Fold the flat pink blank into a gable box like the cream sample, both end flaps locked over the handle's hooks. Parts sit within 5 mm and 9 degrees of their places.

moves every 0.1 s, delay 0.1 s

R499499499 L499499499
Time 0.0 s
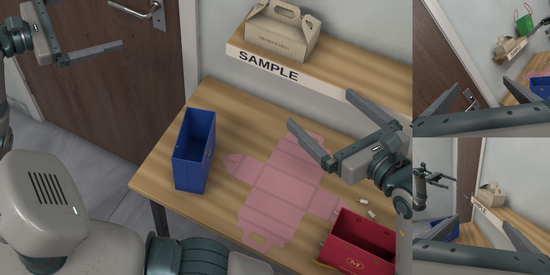C557 R553707396454525585587497549128e592768306 L446703456589513545538535414128e361775420

B496499494
B486497479
B474496461
B465494448
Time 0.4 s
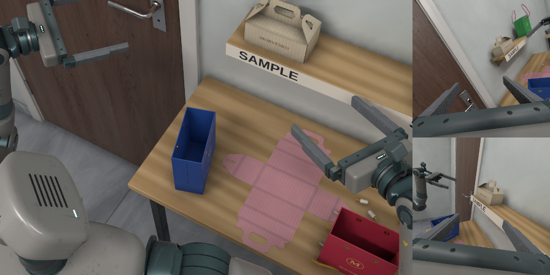C557 R557708389457526587589497545128e592768300 L452704453590513541535534413128e364775419

B462494444
B466494449
B476496463
B489498482
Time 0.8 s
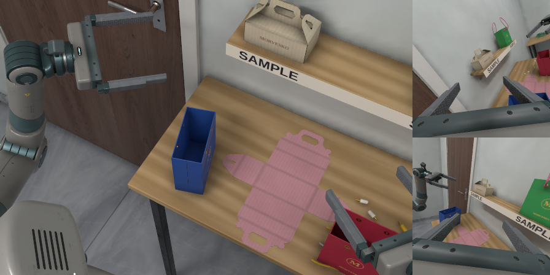C557 R569707352471524592595497531128e590768261 L476703431595513527521535409128e383775414

hold
hold
hold
hold
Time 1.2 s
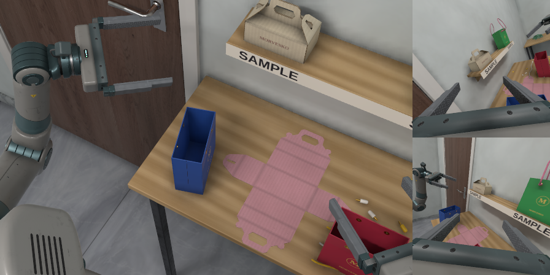C557 R570707351472525593596497529128e589767253 L477704431596513525520534408128e387775412

hold
hold
hold
hold
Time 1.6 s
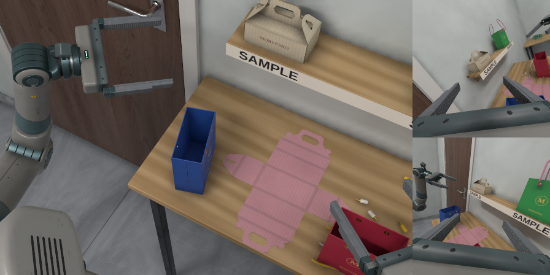C557 R570707350472525593596497529128e589768253 L478703430596513525519535408128e387775413

Le484495503
L499498498e465487507
Le451479510
Le448475509
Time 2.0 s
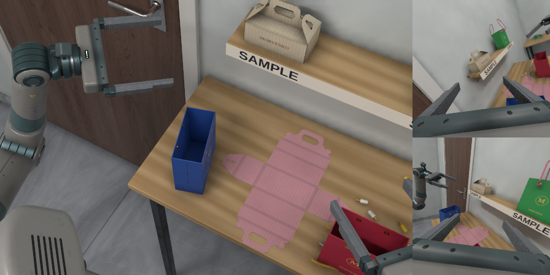C557 R570707350472525593596497529128e589768253 L478703430596513526520535408128e383773413

Le449473507
Le451471505
Le454468504
Le456466503
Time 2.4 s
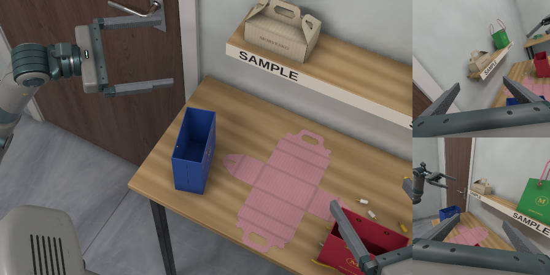C557 R570707350472525593596497529128e589768253 L478703430596513526520535408128e365764416

Le459464502
Le462462500
Le465462499
Le469462498
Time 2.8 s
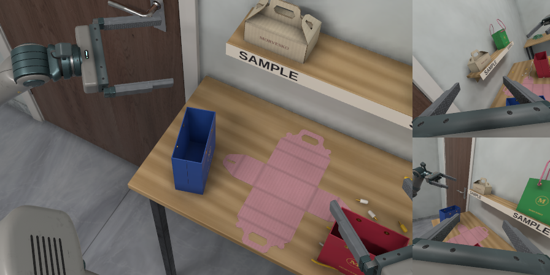C557 R570707350472525593596497529128e589768253 L478703430596513526520534408128e351751417

Le472462497
Le479469497
hold
hold
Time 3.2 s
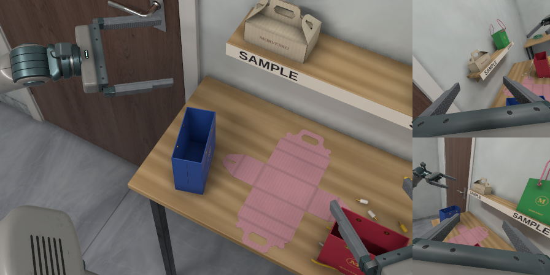C557 R570707350472525593596497529128e589768253 L478703430596513525520534408128e341738417

hold
hold
hold
R500499501497498497460 L504504496500501503500
R502499504493496494460 L511509493500503506500
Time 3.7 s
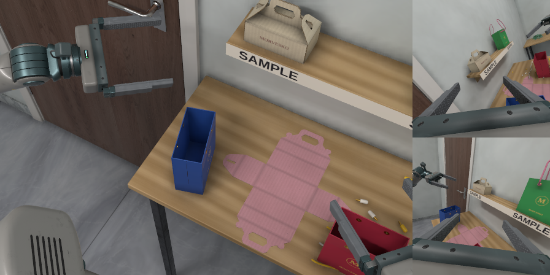C557 R570707350472525593595497530128e589768253 L477703430596513525519534408128e340737416

R505500507489493491460 L519514489500505510500
R508502509486492489460 L524518487499506513500e525481512
R509505510484491488460 L527519485499506514500e528477512
R509508510484491487460 L527519484499506515500e531476512
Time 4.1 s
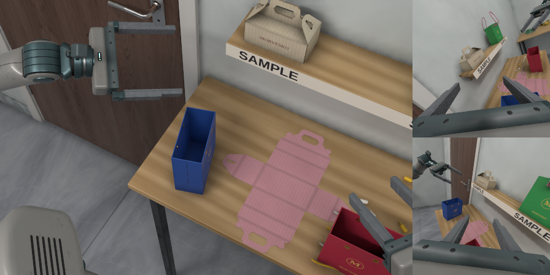C557 R572708352468540586592492538055e594757253 L485709427595525520510536407128e345733419

R509510510484490487460 L526518483499506515500
R510514510484490487469 L526519483499506515500
R511516510484491487500 L526518484499506515500
R511519510484491487500 L526518484499506515500
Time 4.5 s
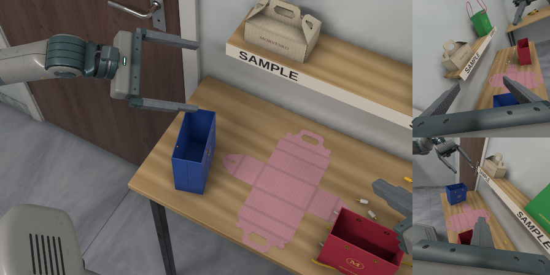C557 R576712356466561572585487551000e598739254 L494715421590542513497535406128e356725423

R511522509484491486500 L525518484500506514500
R511524509484490486500 L525518484499506514500
R511527509483491486500 L525518484499506514500
R511530509484491487500 L526519485499506515500
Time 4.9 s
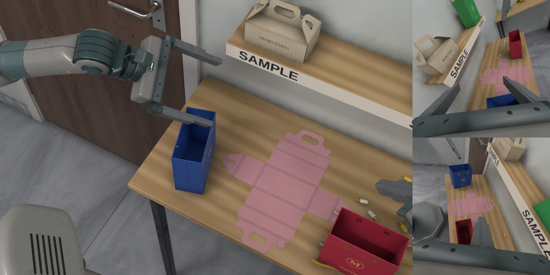C557 R581720360470578554576485563000e601723257 L504722416582557506484533407128e370719425

R511533508484491487500 L526520485499507515500
R512535507484490487500 L526520485500507515482
R512537507484490487500e500469523 L525521485500506514500
R511540506484490487500e499470526 L524522485500506514500
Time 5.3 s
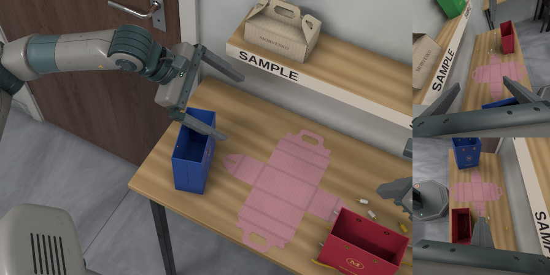C557 R585732363478591534566488574000e601709263 L513729411570571499471527408128e386713426

R510543506484491487500e499474528 L524524486499506514500
R510544505484491486500 L525524487499506514500
R509543504486491487500 L523524487499505513500
R508539503487492489500 L520522489500505512500
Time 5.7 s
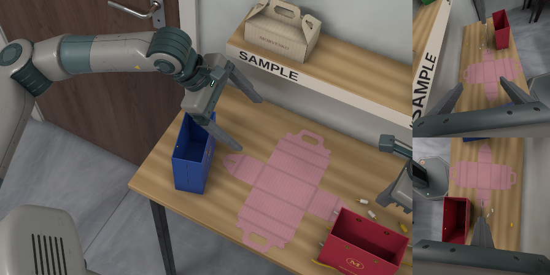C557 R589748365490599513555495583000e601700272 L522738406557582493460520411110e402710424

R506531502490494492500 L515518491500504509500
R504523501493496494500 L511512493500503507500
R501513500496498496500 L506507496
R499505499499499498500
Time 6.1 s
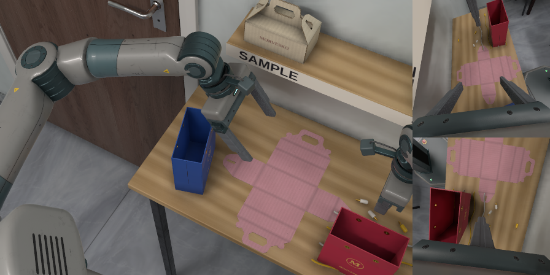C557 R592759366499600501549500587000e600694280 L528744404547588490454515413110e414709420

hold
hold
R499498500
hold
hold
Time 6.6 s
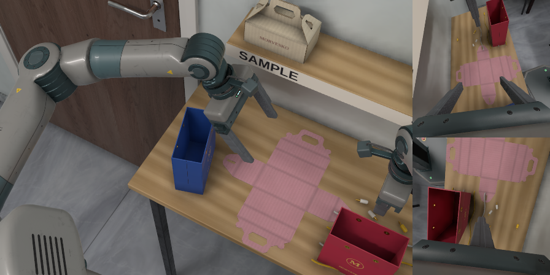C557 R592760366500600500548500588000e600694281 L528745403546588490453515413110e416709420

R498498499 L498498499
R498497499
hold
hold
hold
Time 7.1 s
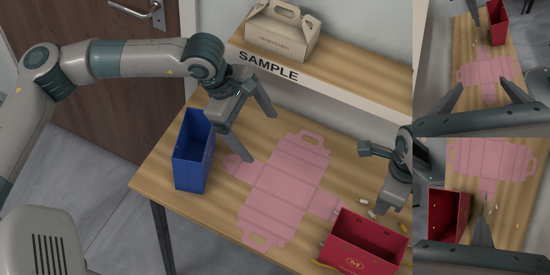C557 R591759366500600500548500588000e600693281 L528745403547588490453515413110e416709420

R495511494497500501500
R491525490494500503500
R488537485492500504500
R488539485491500505500e503511510
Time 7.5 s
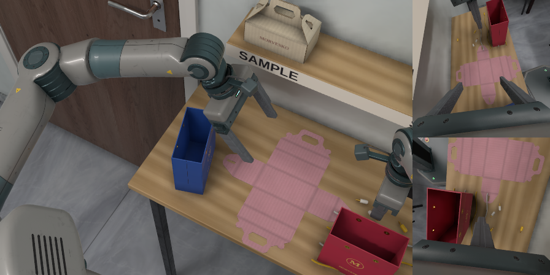C557 R590765364498600496548504587000e600694282 L528745403547588490453515413110e416709420

R490537485491500505500
R492532487490500505500
R493522488492500504500
R492513489495500503500
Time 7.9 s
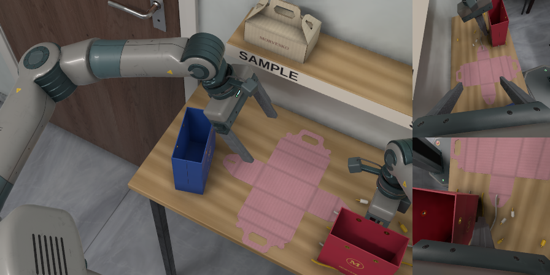C557 R587778360492598485548517586000e601697285 L528745403546588490453515413110e416709420

R491506486
R490503482
R489500479
R488499479
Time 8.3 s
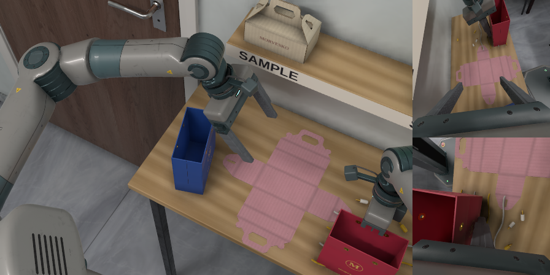C557 R584780355490598482547521586000e601699285 L528745403547588490453515413110e416709420

R489499482
R492499488
R498497497501500499500
R504495506502500499500
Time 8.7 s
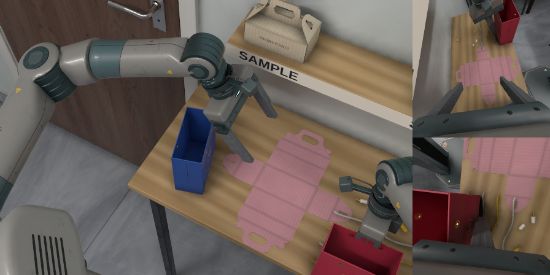C557 R581780349490598482547520586000e602702278 L528745403547588490453515413110e416709420

R508493515504500498500
R509491521505500497500
R505491525507500496500
R499491526509500495500
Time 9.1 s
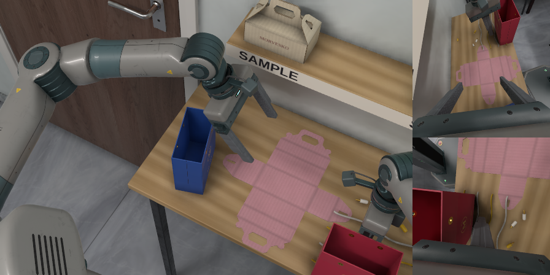C557 R584778355493599487548515586000e602701280 L528745403547588490453515413110e416709420

R491491528510500494500e499494510
R485491529511499493500e498491512
R480491531512499492500
R476491532513499491540
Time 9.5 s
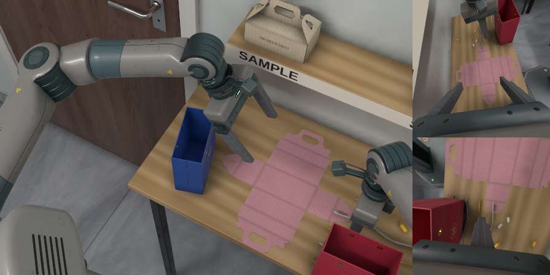C557 R581776365500600498548502588000e601698283 L528745403546588490453515413110e416709420

R474491532514500491540
R473491531514500492540
R474492528513500493540
R476492525511499494540
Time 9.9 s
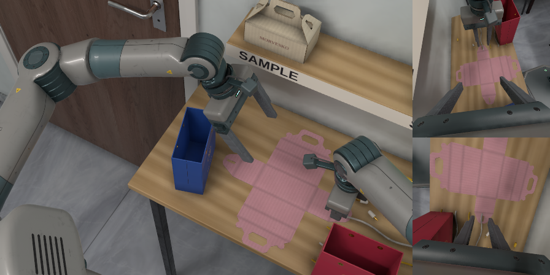C557 R573773376511598514547483587054e599692289 L528745403547588490453515413110e416709420

R480493521509499494537
R484494516508500496500e496494515
R490496510505500497500e498499511
R495498504e500502505
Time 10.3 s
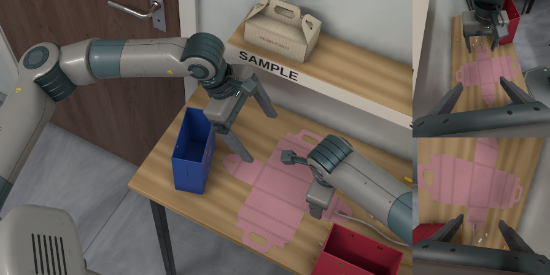C557 R567771383517596524545471584104e597686296 L528745403547588490453515413110e416709420

hold
hold
hold
R498505499496500503483
R499512499490500507500
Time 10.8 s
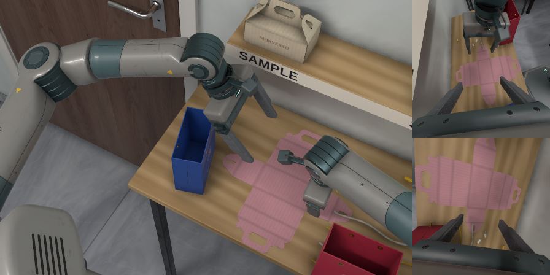C557 R566771384518595525545469584104e597687296 L528745403547588490453515413110e416709420

R499520499485500510500
R499523499483500512500
R499522499485500511500
R499520499488500508500
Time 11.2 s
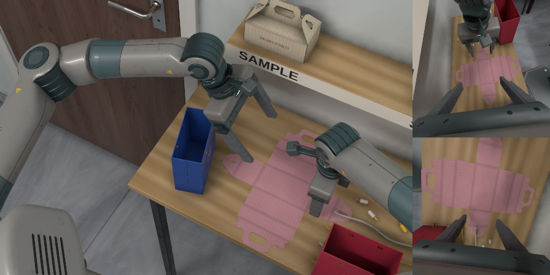C557 R566778384506599508547490588087e596687303 L528745403547588490454515413110e416709420

R499517499493500505500
R498514499
R498511499
R499508499
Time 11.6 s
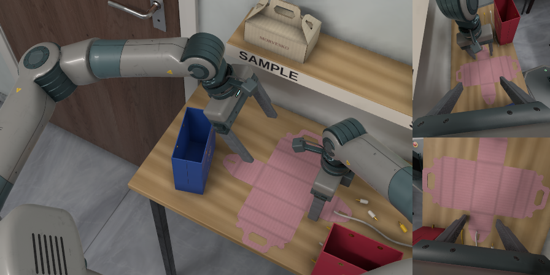C557 R566784384500600500548500588087e596688309 L528745403547588490453515413110e416709420

R499505499e498499505
hold
hold
hold
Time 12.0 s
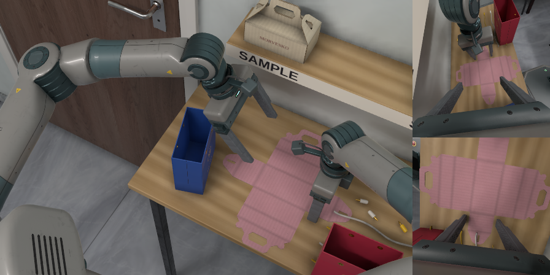C557 R566786384500600500548500588087e595688309 L528745403547588490453515413110e416709420

hold
R499500500500500500493
hold
hold
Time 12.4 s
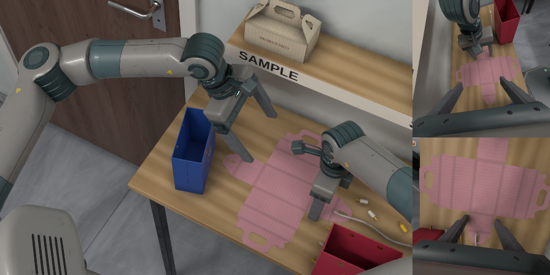C557 R566786384500600500548500588080e595688310 L528745403547588490453515413110e416709420

hold
R499500499500500500487
hold
R499499499
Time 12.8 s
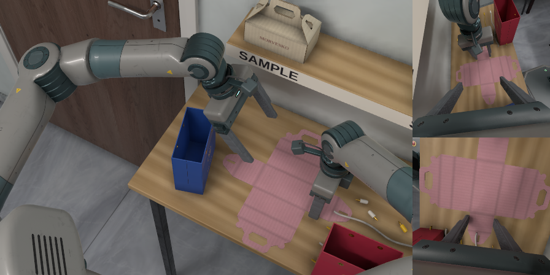C557 R566786384500600500548500588071e595688310 L528745403547588490453515413110e416709420

R500494498 L499502499499500500500
R502488497500500500496 L499505498498500499490
R504481496 L500511497496501499500
R506477494 L500516496494501498500
R510475491 L501521496492501498500
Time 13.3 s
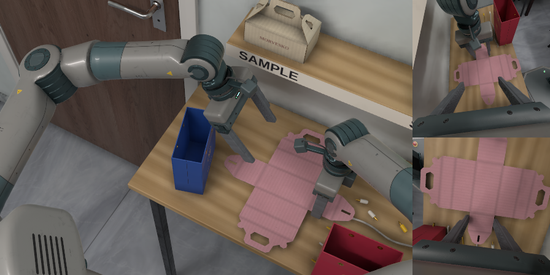C557 R567782383500600500548500588071e595687308 L529747403547587487453513413100e415711420

R515475487 L502524495492500498500
R519476485 L502525495492500498500
R521477483 L502524495492501498500
R519480484 L502519496493501498500
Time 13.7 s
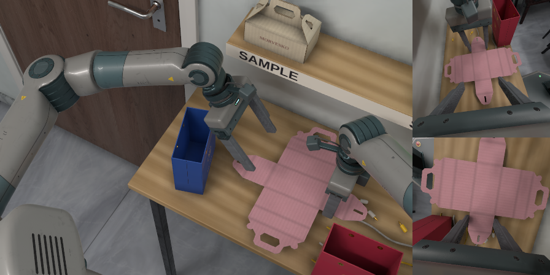C557 R573774379500600500547500588071e596686300 L530756402549585479453505412100e415719421

R516484487 L501515497494501498500
R510490492
L499504498
R500497498 L499500499
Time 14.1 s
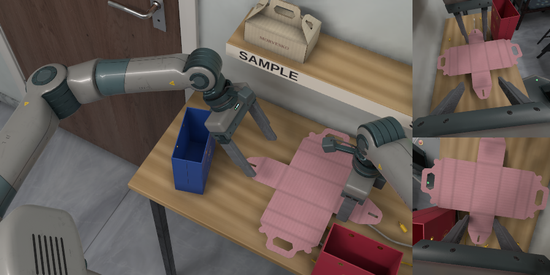C557 R578769375500600500548500588071e598687293 L530761401550582473452500412100e414727421

hold
hold
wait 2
L504508496
L510518493
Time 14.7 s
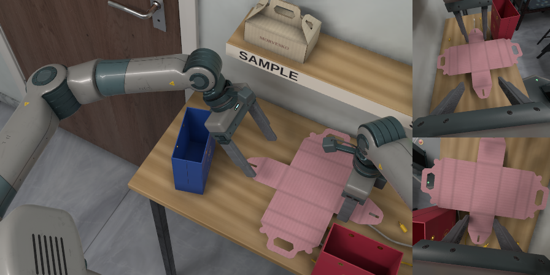C557 R578769375500600500548500588071e598687293 L530761401550582473452500412100e414727421

L517530489
R499501499 L521535488
R499504499 L523538486
R499508499e502506504 L522537487
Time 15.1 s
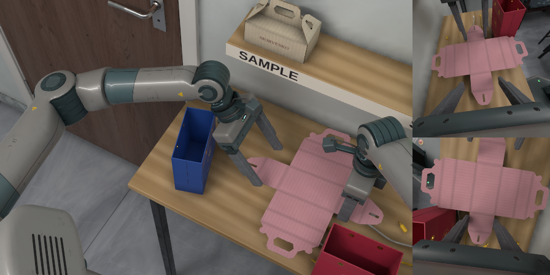C557 R578769375500600500548500588071e598687293 L535770398550582473452500412100e418732419

R499511500e502507505 L519532488
R498514500e502508505 L515526491
R498514499 L509515494
R499511499
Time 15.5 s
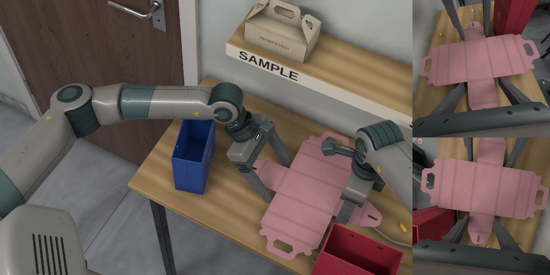C557 R578773375500600500548500588071e598689294 L543782394550582473452500412100e425738416

hold
R498502500
L499499499
L499499499500500500467
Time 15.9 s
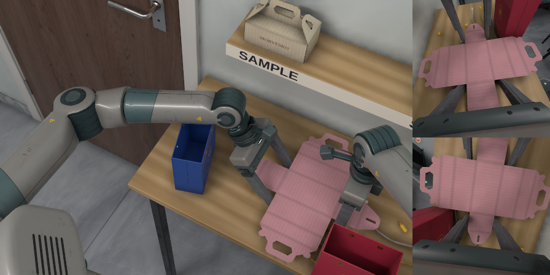C557 R578776375500600500548500588071e599690294 L544784393550582473452500412100e426739416

hold
hold
R498498499
R498498499500500500513
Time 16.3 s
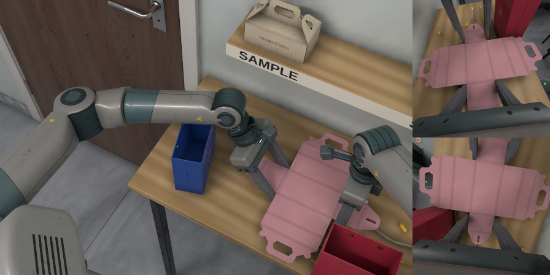C557 R578777375500600500548500588071e599690294 L544784393550582473452500412071e426739416

L499499499500500500495
R499497500501500501500 L499499499
R497494501503500504500
R493491502505500509500
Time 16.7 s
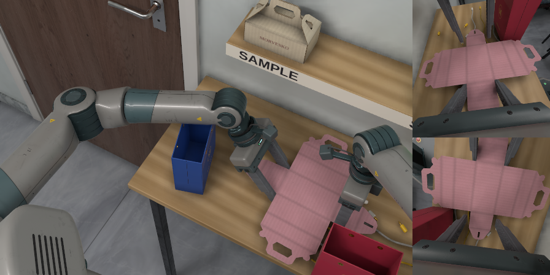C557 R578776375500600500548500588084e599690294 L544784393550582473452500412071e426739416

R485491506507500513500
R478493510509500517460
R471498514510500518460
R468503516510500519460
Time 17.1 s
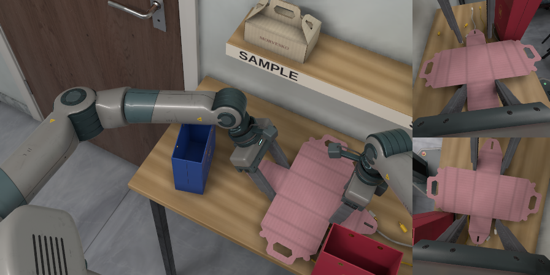C557 R574774377486599507548500588082e600694289 L544784393550582473452500412071e426739415

R471510515509500517472
R476513512508500514500
R484516507505500509500
R490516503503500505500
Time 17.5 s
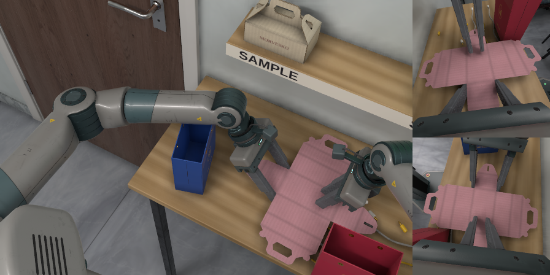C557 R565777382467593518547500588023e602700287 L544784393550582473452500412071e426739416

R496515501e500501505
R498513500e499497506
R499510500e499497507
R499511499 L499498499500500499540
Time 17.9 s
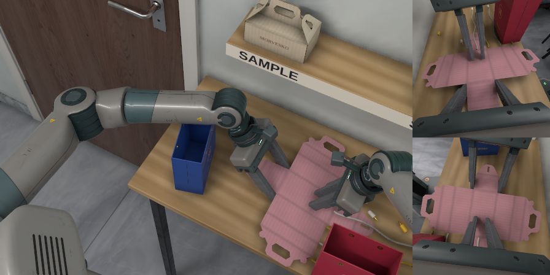C557 R562782383462590520547500588023e602701288 L544784393550582473452500412071e426739416

R499513499 L500498499500500499540
R499515499 L500497499500500499540
R499515499 L502497498500500499525
R499514499
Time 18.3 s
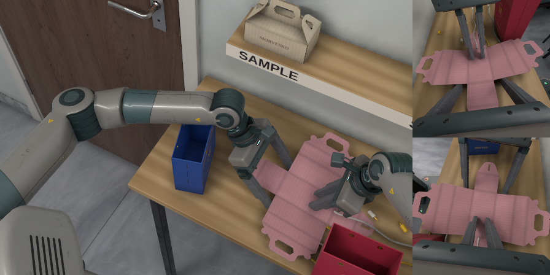C557 R563783383463591520547500588023e602701288 L543784394550582474453500412112e425739416

R498513499
hold
R498508499
R498507499 L501497498499501499460
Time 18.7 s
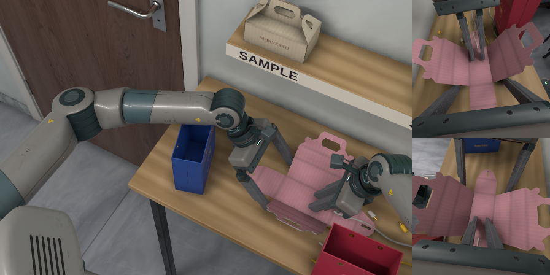C557 R563785383463590520547500588023e602701289 L543784394550582474453501412128e425739416

R498506499 L501497498499501500460
L501498498499501500460
R498505499 L501500499500500500490
L500500499500500500492
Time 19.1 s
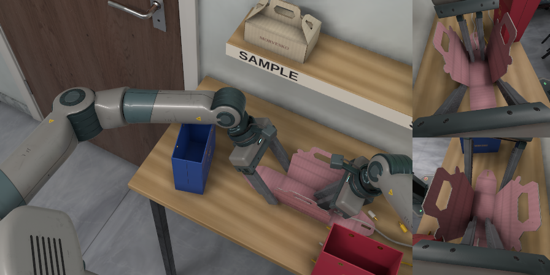C557 R563785383463590520547500588023e602701289 L544783393550582473452500412081e426739415

hold
L499499499500500500500
hold
L498499499
hold
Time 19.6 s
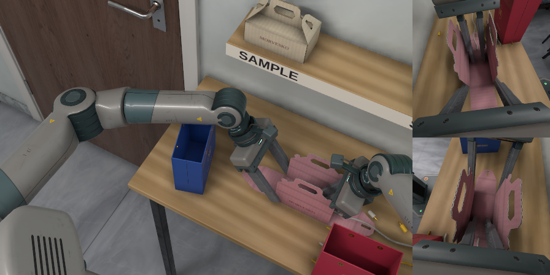C557 R563785383463590520547500588023e602701289 L544784393550582473452500412073e426739415

hold
L500493498500500501500
L502487497
L504481496501500502500
L505478495502500503500
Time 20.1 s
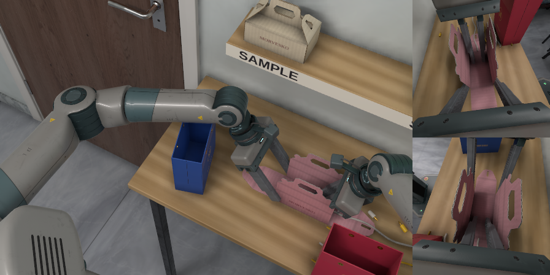C557 R563785383463591520547500588023e602701289 L545781393550582473452500412073e427738415

L507473495502500504500
L509468494502500504497
L511464493502500505500
L512464492503500505500
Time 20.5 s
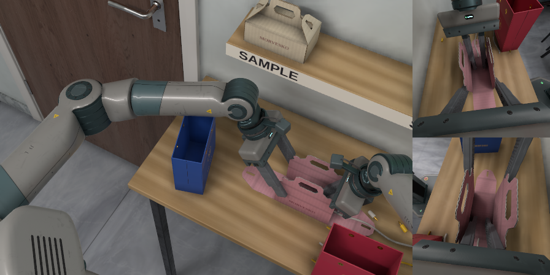C557 R563785383463590520547500588023e602701289 L547772391546585475452500412070e432730414

L511468493502500504500
R499504499 L508476495502500503500
R501499498501500501500 L504486498
R504494496501500503500
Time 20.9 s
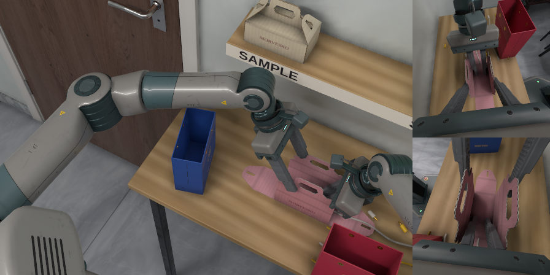C557 R563785383462590520547500588023e602701289 L551762389542588478452500412070e439720410

R511493492503501505500
R516493489504500506500
R519496487504500506500
R519498488503500506500
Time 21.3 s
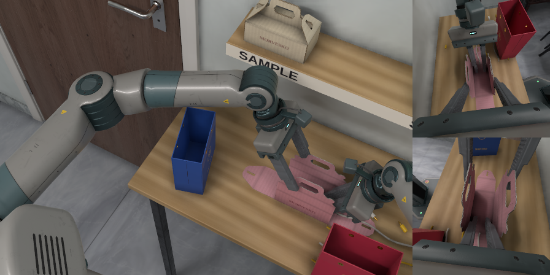C557 R567783381457587524548500588023e603705283 L552761389541588478452500412070e440719409

R512500492
R506500496501500502520 L499500500500500500490
R500499499500500500500 L499500500500500500490
L498502499500500500490
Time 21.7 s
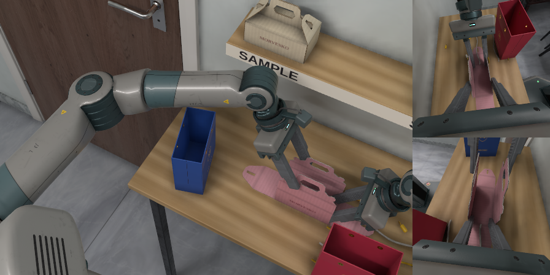C557 R571783378453585526548500588043e603709278 L552761389541588478452500412060e440719409

L498503499500500500490
R499499499 L499505499500500500473
L499507499
L499508499500500500490
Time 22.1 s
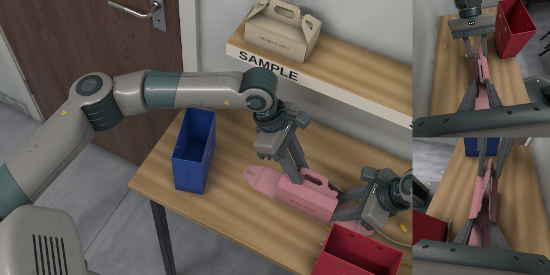C557 R571783378454585525548500588042e603709278 L552763389541588478452500412025e440719409

L499510499
L499511499500500500495
L499513500
L498513500
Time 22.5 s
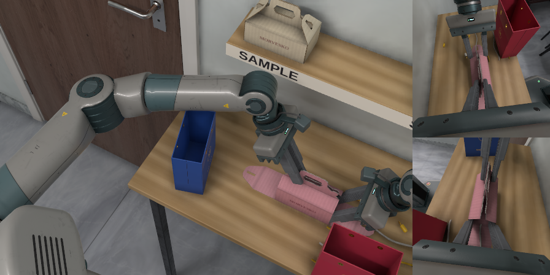C557 R571783378453585525548500588043e603709278 L552766389541588478452500412013e440721409

L499514500
L499514500500500500488
L499511500
L498508500
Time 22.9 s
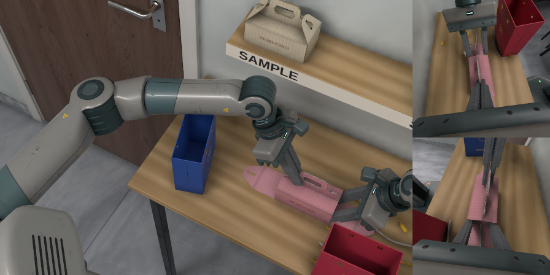C557 R571783378454585525548500588043e603709278 L552769389541588478452500412002e440723409

hold
hold
hold
hold
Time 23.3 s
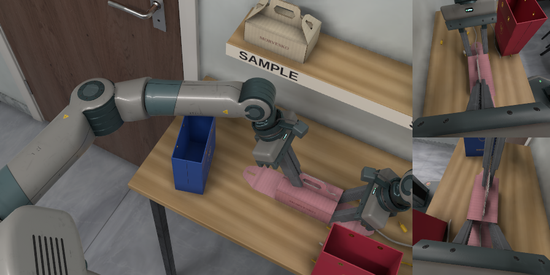C557 R571783378454585525548500588043e603709278 L552771389542588477452500412002e440725410

R504496497500500500488 L499500499
R510492493 L499499499
R515489490 L499494499
R517487489 L498489499
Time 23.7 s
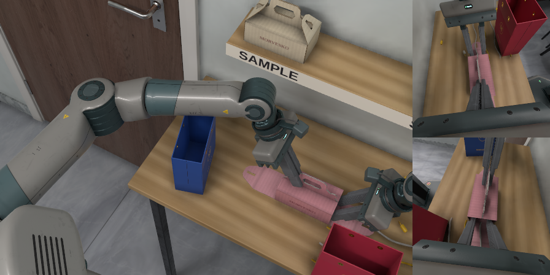C557 R573782377453585525548500588031e603710277 L552770389541588477452500412002e440724409

R518486489 L497483500
R519486489500500500540 L495478501
R517487490500500500540 L494474502
R515490490500500500538 L492471503
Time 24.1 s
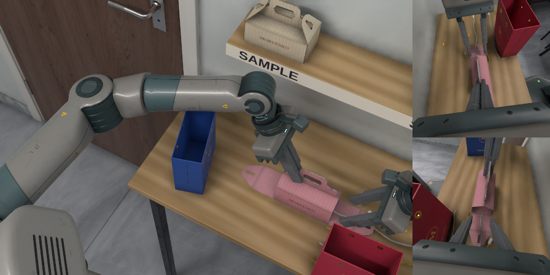C557 R580777374453585526548500588067e603712272 L551765389541588478452500412002e439722410

R513494491 L491471503
R511499492 L489470504
R509502494 L489470504
R507503495 L488472505
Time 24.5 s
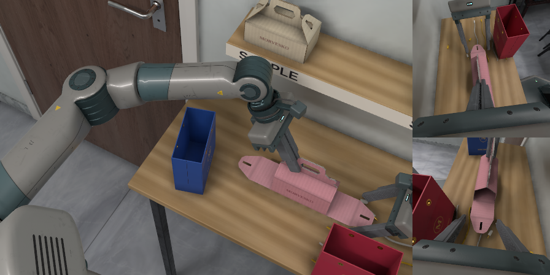C557 R585776371453585526548500588090e603713270 L548755391541588478452500412002e438716410

R505503496 L490476504
R503502497 L492481503
hold
R500499499500500499460 L497496500
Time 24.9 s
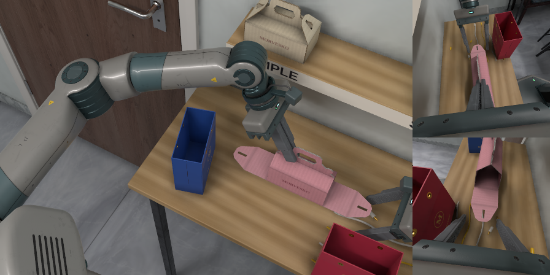C557 R587777370453585525548500588090e603714269 L545747392541588478452500412002e435711411

R498496500500500499460 L499504499
R496491501500500500460 L500509498
R495487501500500500466 L502516497
R495483501 L504521496
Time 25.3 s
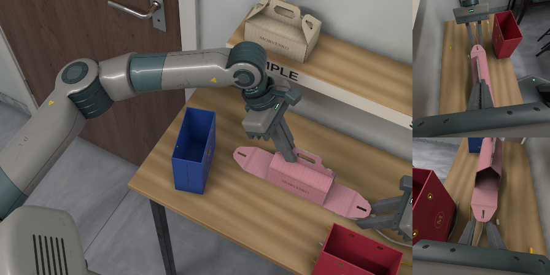C557 R587776370453585525548500588017e603714269 L545749392541588478452500412003e435711411

R495482501 L507525495
R494481501 L508526495
R493483502 L508525495
R491485503 L508523494
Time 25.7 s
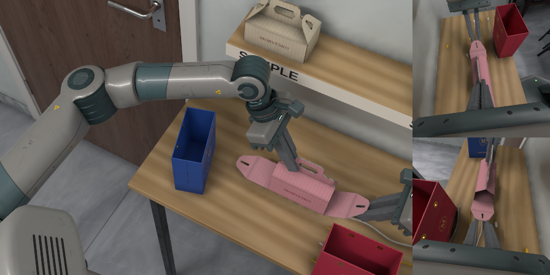C557 R585770371454585525548500588015e603713269 L548758391541588477452500412002e437716411

R489489504 L508519494
R488492505 L507517495
R489494505 L504518496
R490495505e501499508 L502519498
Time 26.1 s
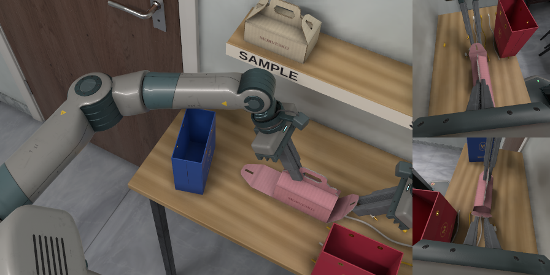C557 R582767372454585525548500588015e603711270 L551765389541588477452500412002e439720410

R492496503e501500507 L500517499
R494498502e500498503 L499513500
Re500498503 L499509499
hold
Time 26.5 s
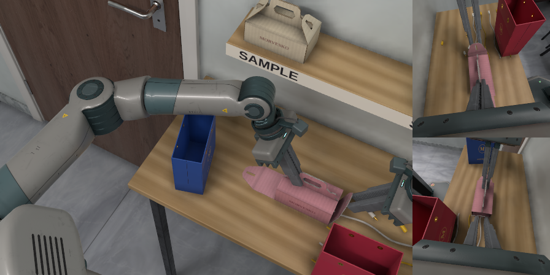C557 R580766374454585525548500588015e603710272 L552770389542588477452500412002e439724410

R498499499
hold
hold
hold
hold
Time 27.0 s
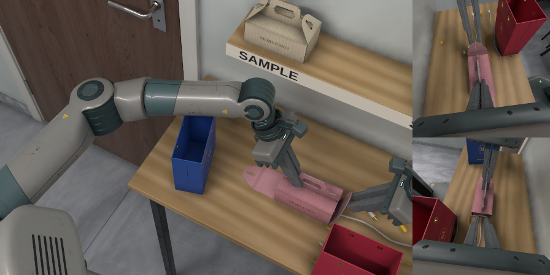C557 R580766374454585525548500588015e603710272 L552771389542588477452500412002e439725410

R495498502
R490498504
R486498507
R484498507
R484499507
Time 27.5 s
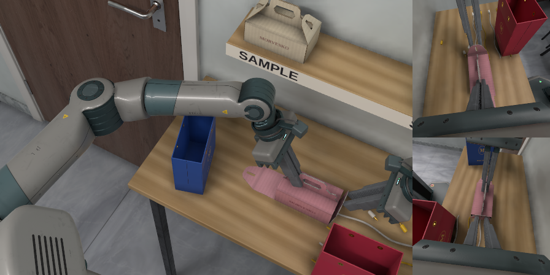C557 R577766375454585525548500588015e603709273 L552771389542588477452500412002e439725410

R485501506
R488504505
R490505504
R492505503
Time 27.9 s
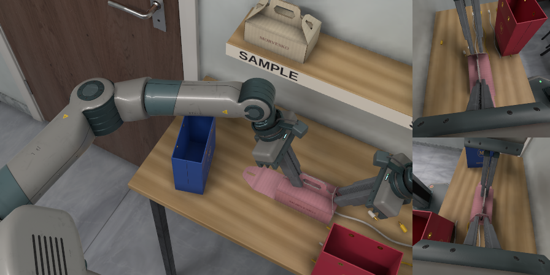C557 R573767378454585525548500588015e603707275 L552771389542588477452500412002e439725410

R494504502
hold
R498499500
R502493498
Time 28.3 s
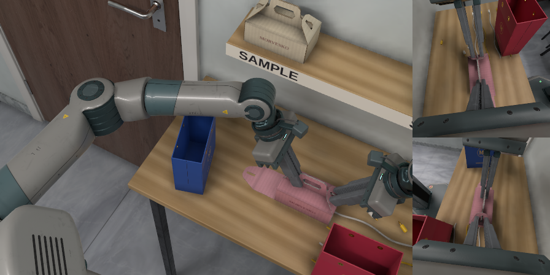C557 R571768379454585525548500588015e603706276 L552771389542588477452500412002e439725410

R505487496
R508481495
R508480494
R505485496
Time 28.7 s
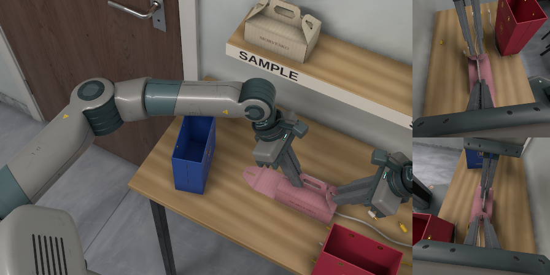C557 R572765378454585525548500588015e603706275 L552771389542588477452500412002e439724410

L498500500
hold
R499498499
hold
R497498500500500500510
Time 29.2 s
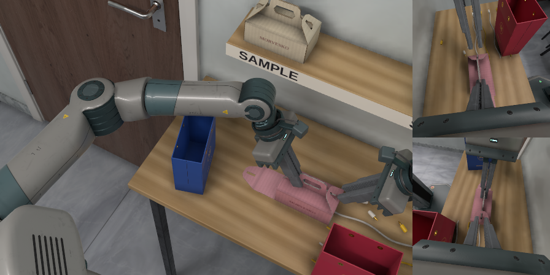C557 R574762377453585525548500588015e602706275 L552771389542588477452500412002e439724410

R490498504499500498500
R481497509498500497500
R474496513498500495500
R470497514498500495500
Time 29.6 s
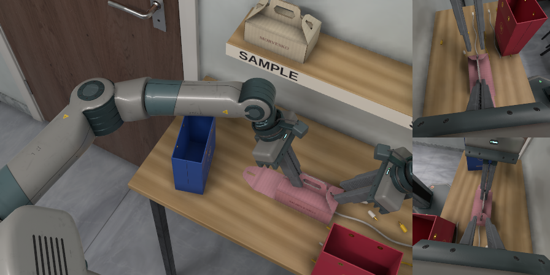C557 R572761378455586524548500588025e602704277 L552771389542588477452500412002e439725410

R472505513497500495500
R475514511497500495500e497487525
R481522509498500496500
R485522507499500497500
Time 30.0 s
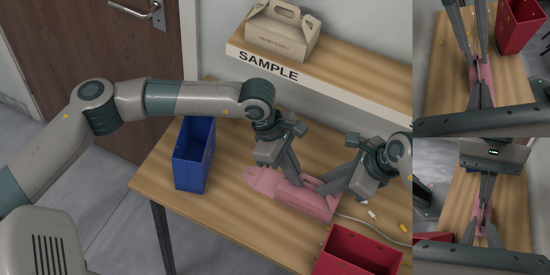C557 R562763383460589521548500588025e601697285 L552771389542588477452500412002e440724410

R491515504
R495507501500500499500
hold
hold
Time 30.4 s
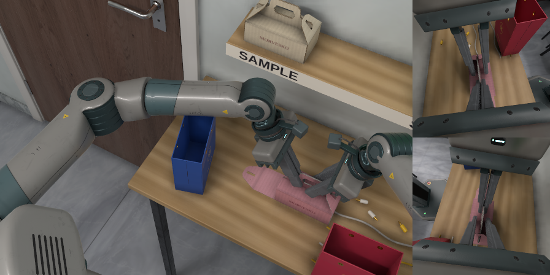C557 R559769385463591520548500588025e601696289 L552771389542588477452500412002e439724410

hold
R499499500500500500474
hold
hold
R499499499
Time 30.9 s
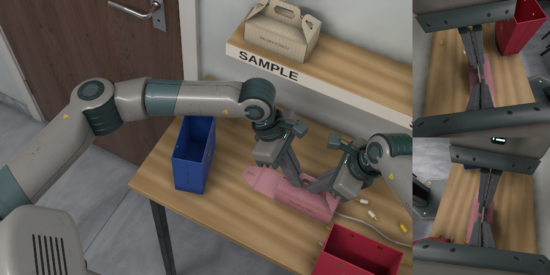C557 R559769385463591520548500588002e601696289 L552771389542588477452500412002e439724410

L498500499501500500540
L497498500501500500540
R500498500 L495495499500500500540
R502495499 L491493502499500500540
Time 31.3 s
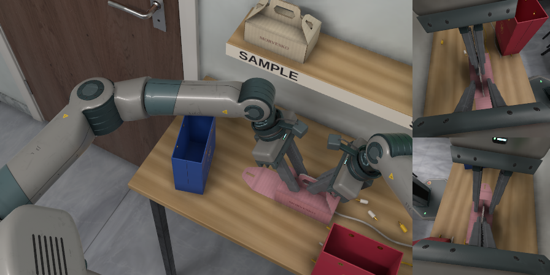C557 R558769385463591520547500588002e601696289 L552771389542588478452501412042e439724410

R504491497 L486492506499500499535
R507485494 L480493509499500498500
R511480493 L478495511499500497500
R516476490 L479501510499500497500
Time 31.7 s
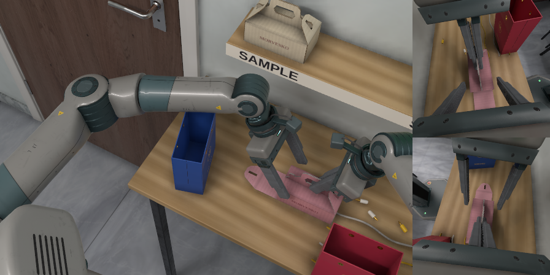C557 R560767384463591520548500588002e601696287 L548769391542588477452500412092e435724412

R521474487 L482508509498500498500
R526471484 L484516507498500498500
R528470483 L486521506
R525473485 L488521505499500498500
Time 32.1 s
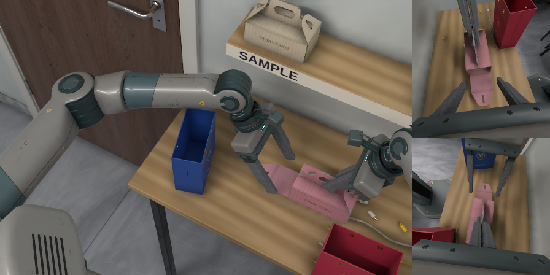C557 R567758381463590521548500588002e601697282 L542771394545586476452500412092e427728416

R518479488 L492516503
R510488493 L495510502
R504495497 L497503500500500500460
R498503500 L498497500500500500460
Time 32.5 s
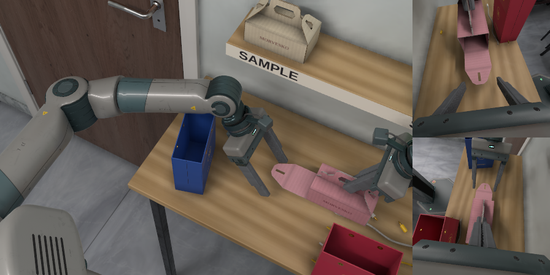C557 R575751376463590520548500588002e601698278 L539777396547585475452500412092e423733418

R493509502 L497492500500500500460
R489516504 L496487501500500500464
R485521507 L494484502
R480524509e501503511 L492482503
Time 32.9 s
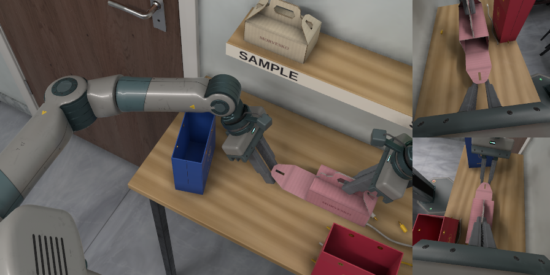C557 R574754377463591520547500588002e601698279 L538776396547585475452500412015e422732418

R477526511e501502515 L491481504
R475524512 L490483504
R474523513 L491485503
R475519512 L493489502
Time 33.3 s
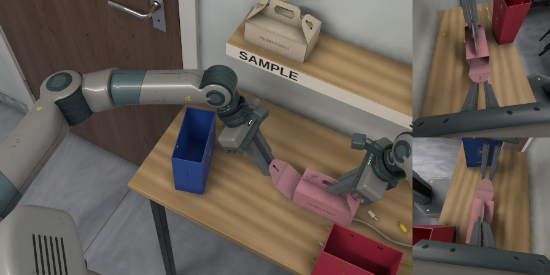C557 R567763381463591520548500588002e601698283 L536770398547585475453500412015e420729419

R478515510 L497492500
R485509506 L501495498
R491505503 L505496496
L509496493
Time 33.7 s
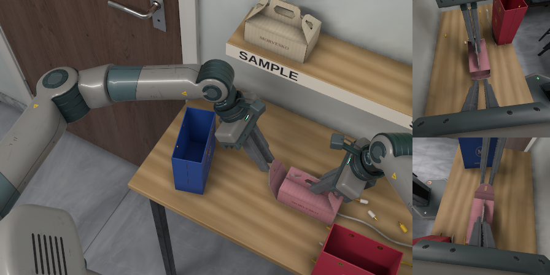C557 R559769385463591520548500588002e601696288 L534767398546585475452500412015e420727419

L512496491
L514497491
L515498492
L514500492
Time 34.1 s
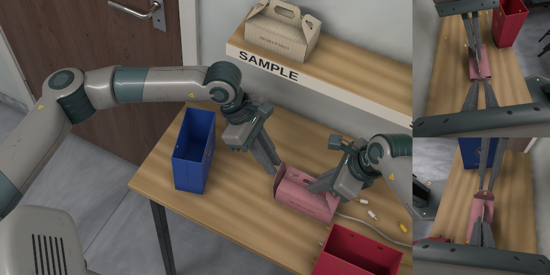C557 R559769385462590521548500588002e601696289 L538766396546585475452500412015e424726418

L512502492
L510504493
L508505494
L506505496
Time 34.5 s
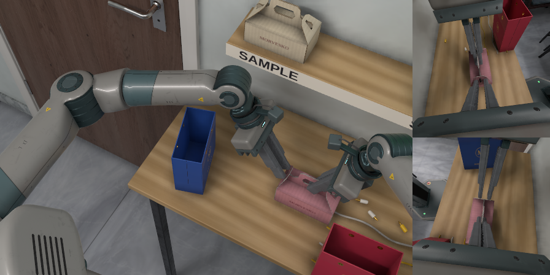C557 R559769385462590520548500588002e601696289 L543767393546585475452500412016e428726416

L503504497
L501503498
L500500499
L497494501
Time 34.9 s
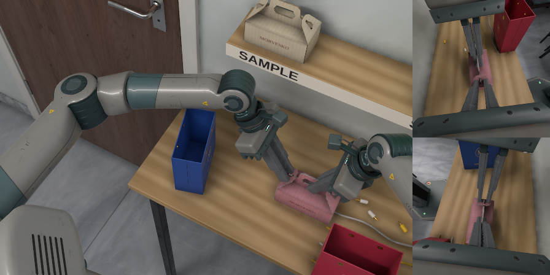C557 R559769385462590520548500588002e601696289 L545768393546585475452500412015e430727415

L493487503
L490481504
L489479504
L492484503
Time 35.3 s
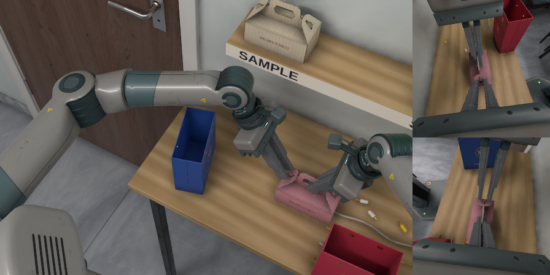C557 R559769385462590520548500588002e601696289 L544766393546585475452500412015e429725416

hold
hold
hold
R499500499500500499540 L495495499502500500500
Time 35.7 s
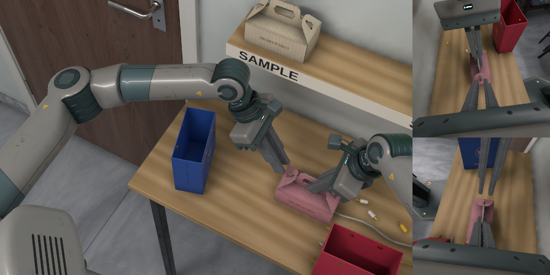C557 R559769385462590520548500588002e601696289 L542762394546585475452500412015e427723416

R500499499500500499540 L491490499504500500500
R502492498500500499521 L487484500505500501500
R505482496 L484480500506499501540
R509471494500500500500 L483478500507499502540
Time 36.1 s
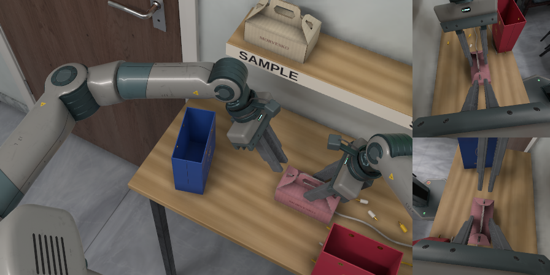C557 R559769385463591520548500588044e601696289 L540759394546586478453503412015e426720417

R513464492 L481477500508499502540
R516461488500500499500 L481476500508500502540
R517462484500500497500 L481476500507500501540
R520464477502500491500 L482478500507499501524
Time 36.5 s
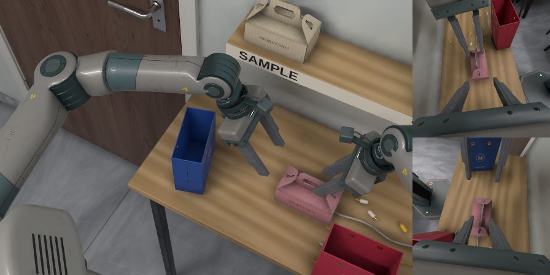C557 R563758383463591521548499588044e600694284 L534752395545588486453510412086e422712418

R521465472503501486540e500505474 L484480500506499501500
R521469470503501484540e501510474 L486483500505499502500
R518475473503501485540 L489486499504500501500
R512484482502500489526 L493491500
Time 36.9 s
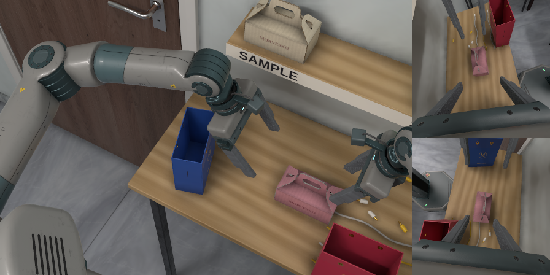C557 R571746374475594524548490587084e600696275 L529745395544590493454516413110e419705418

hold
hold
hold
hold
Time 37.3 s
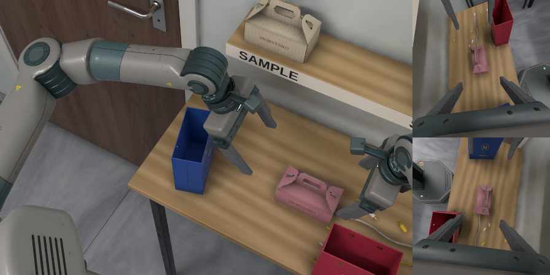C557 R574743370484595526547484587110e601698272 L527743395543590495454518413110e418703418

hold
hold
hold
hold
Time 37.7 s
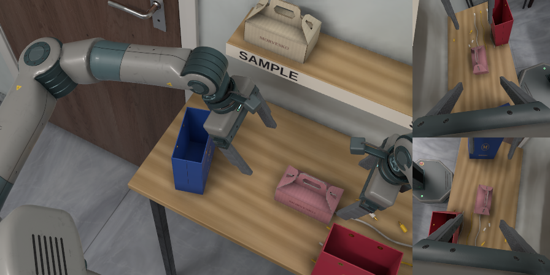C557 R574743370484595525547485587110e601698272 L527743395543590495454517413110e418703418

hold
hold
hold
hold
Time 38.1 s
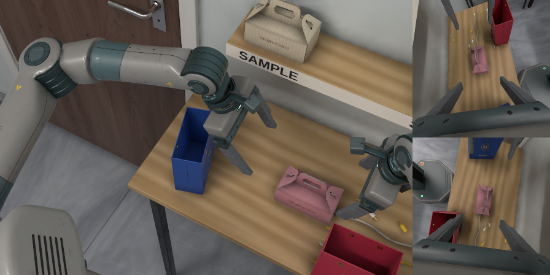C557 R574743370484595525547485587110e601698272 L527743395543590495454517413110e418703418

done
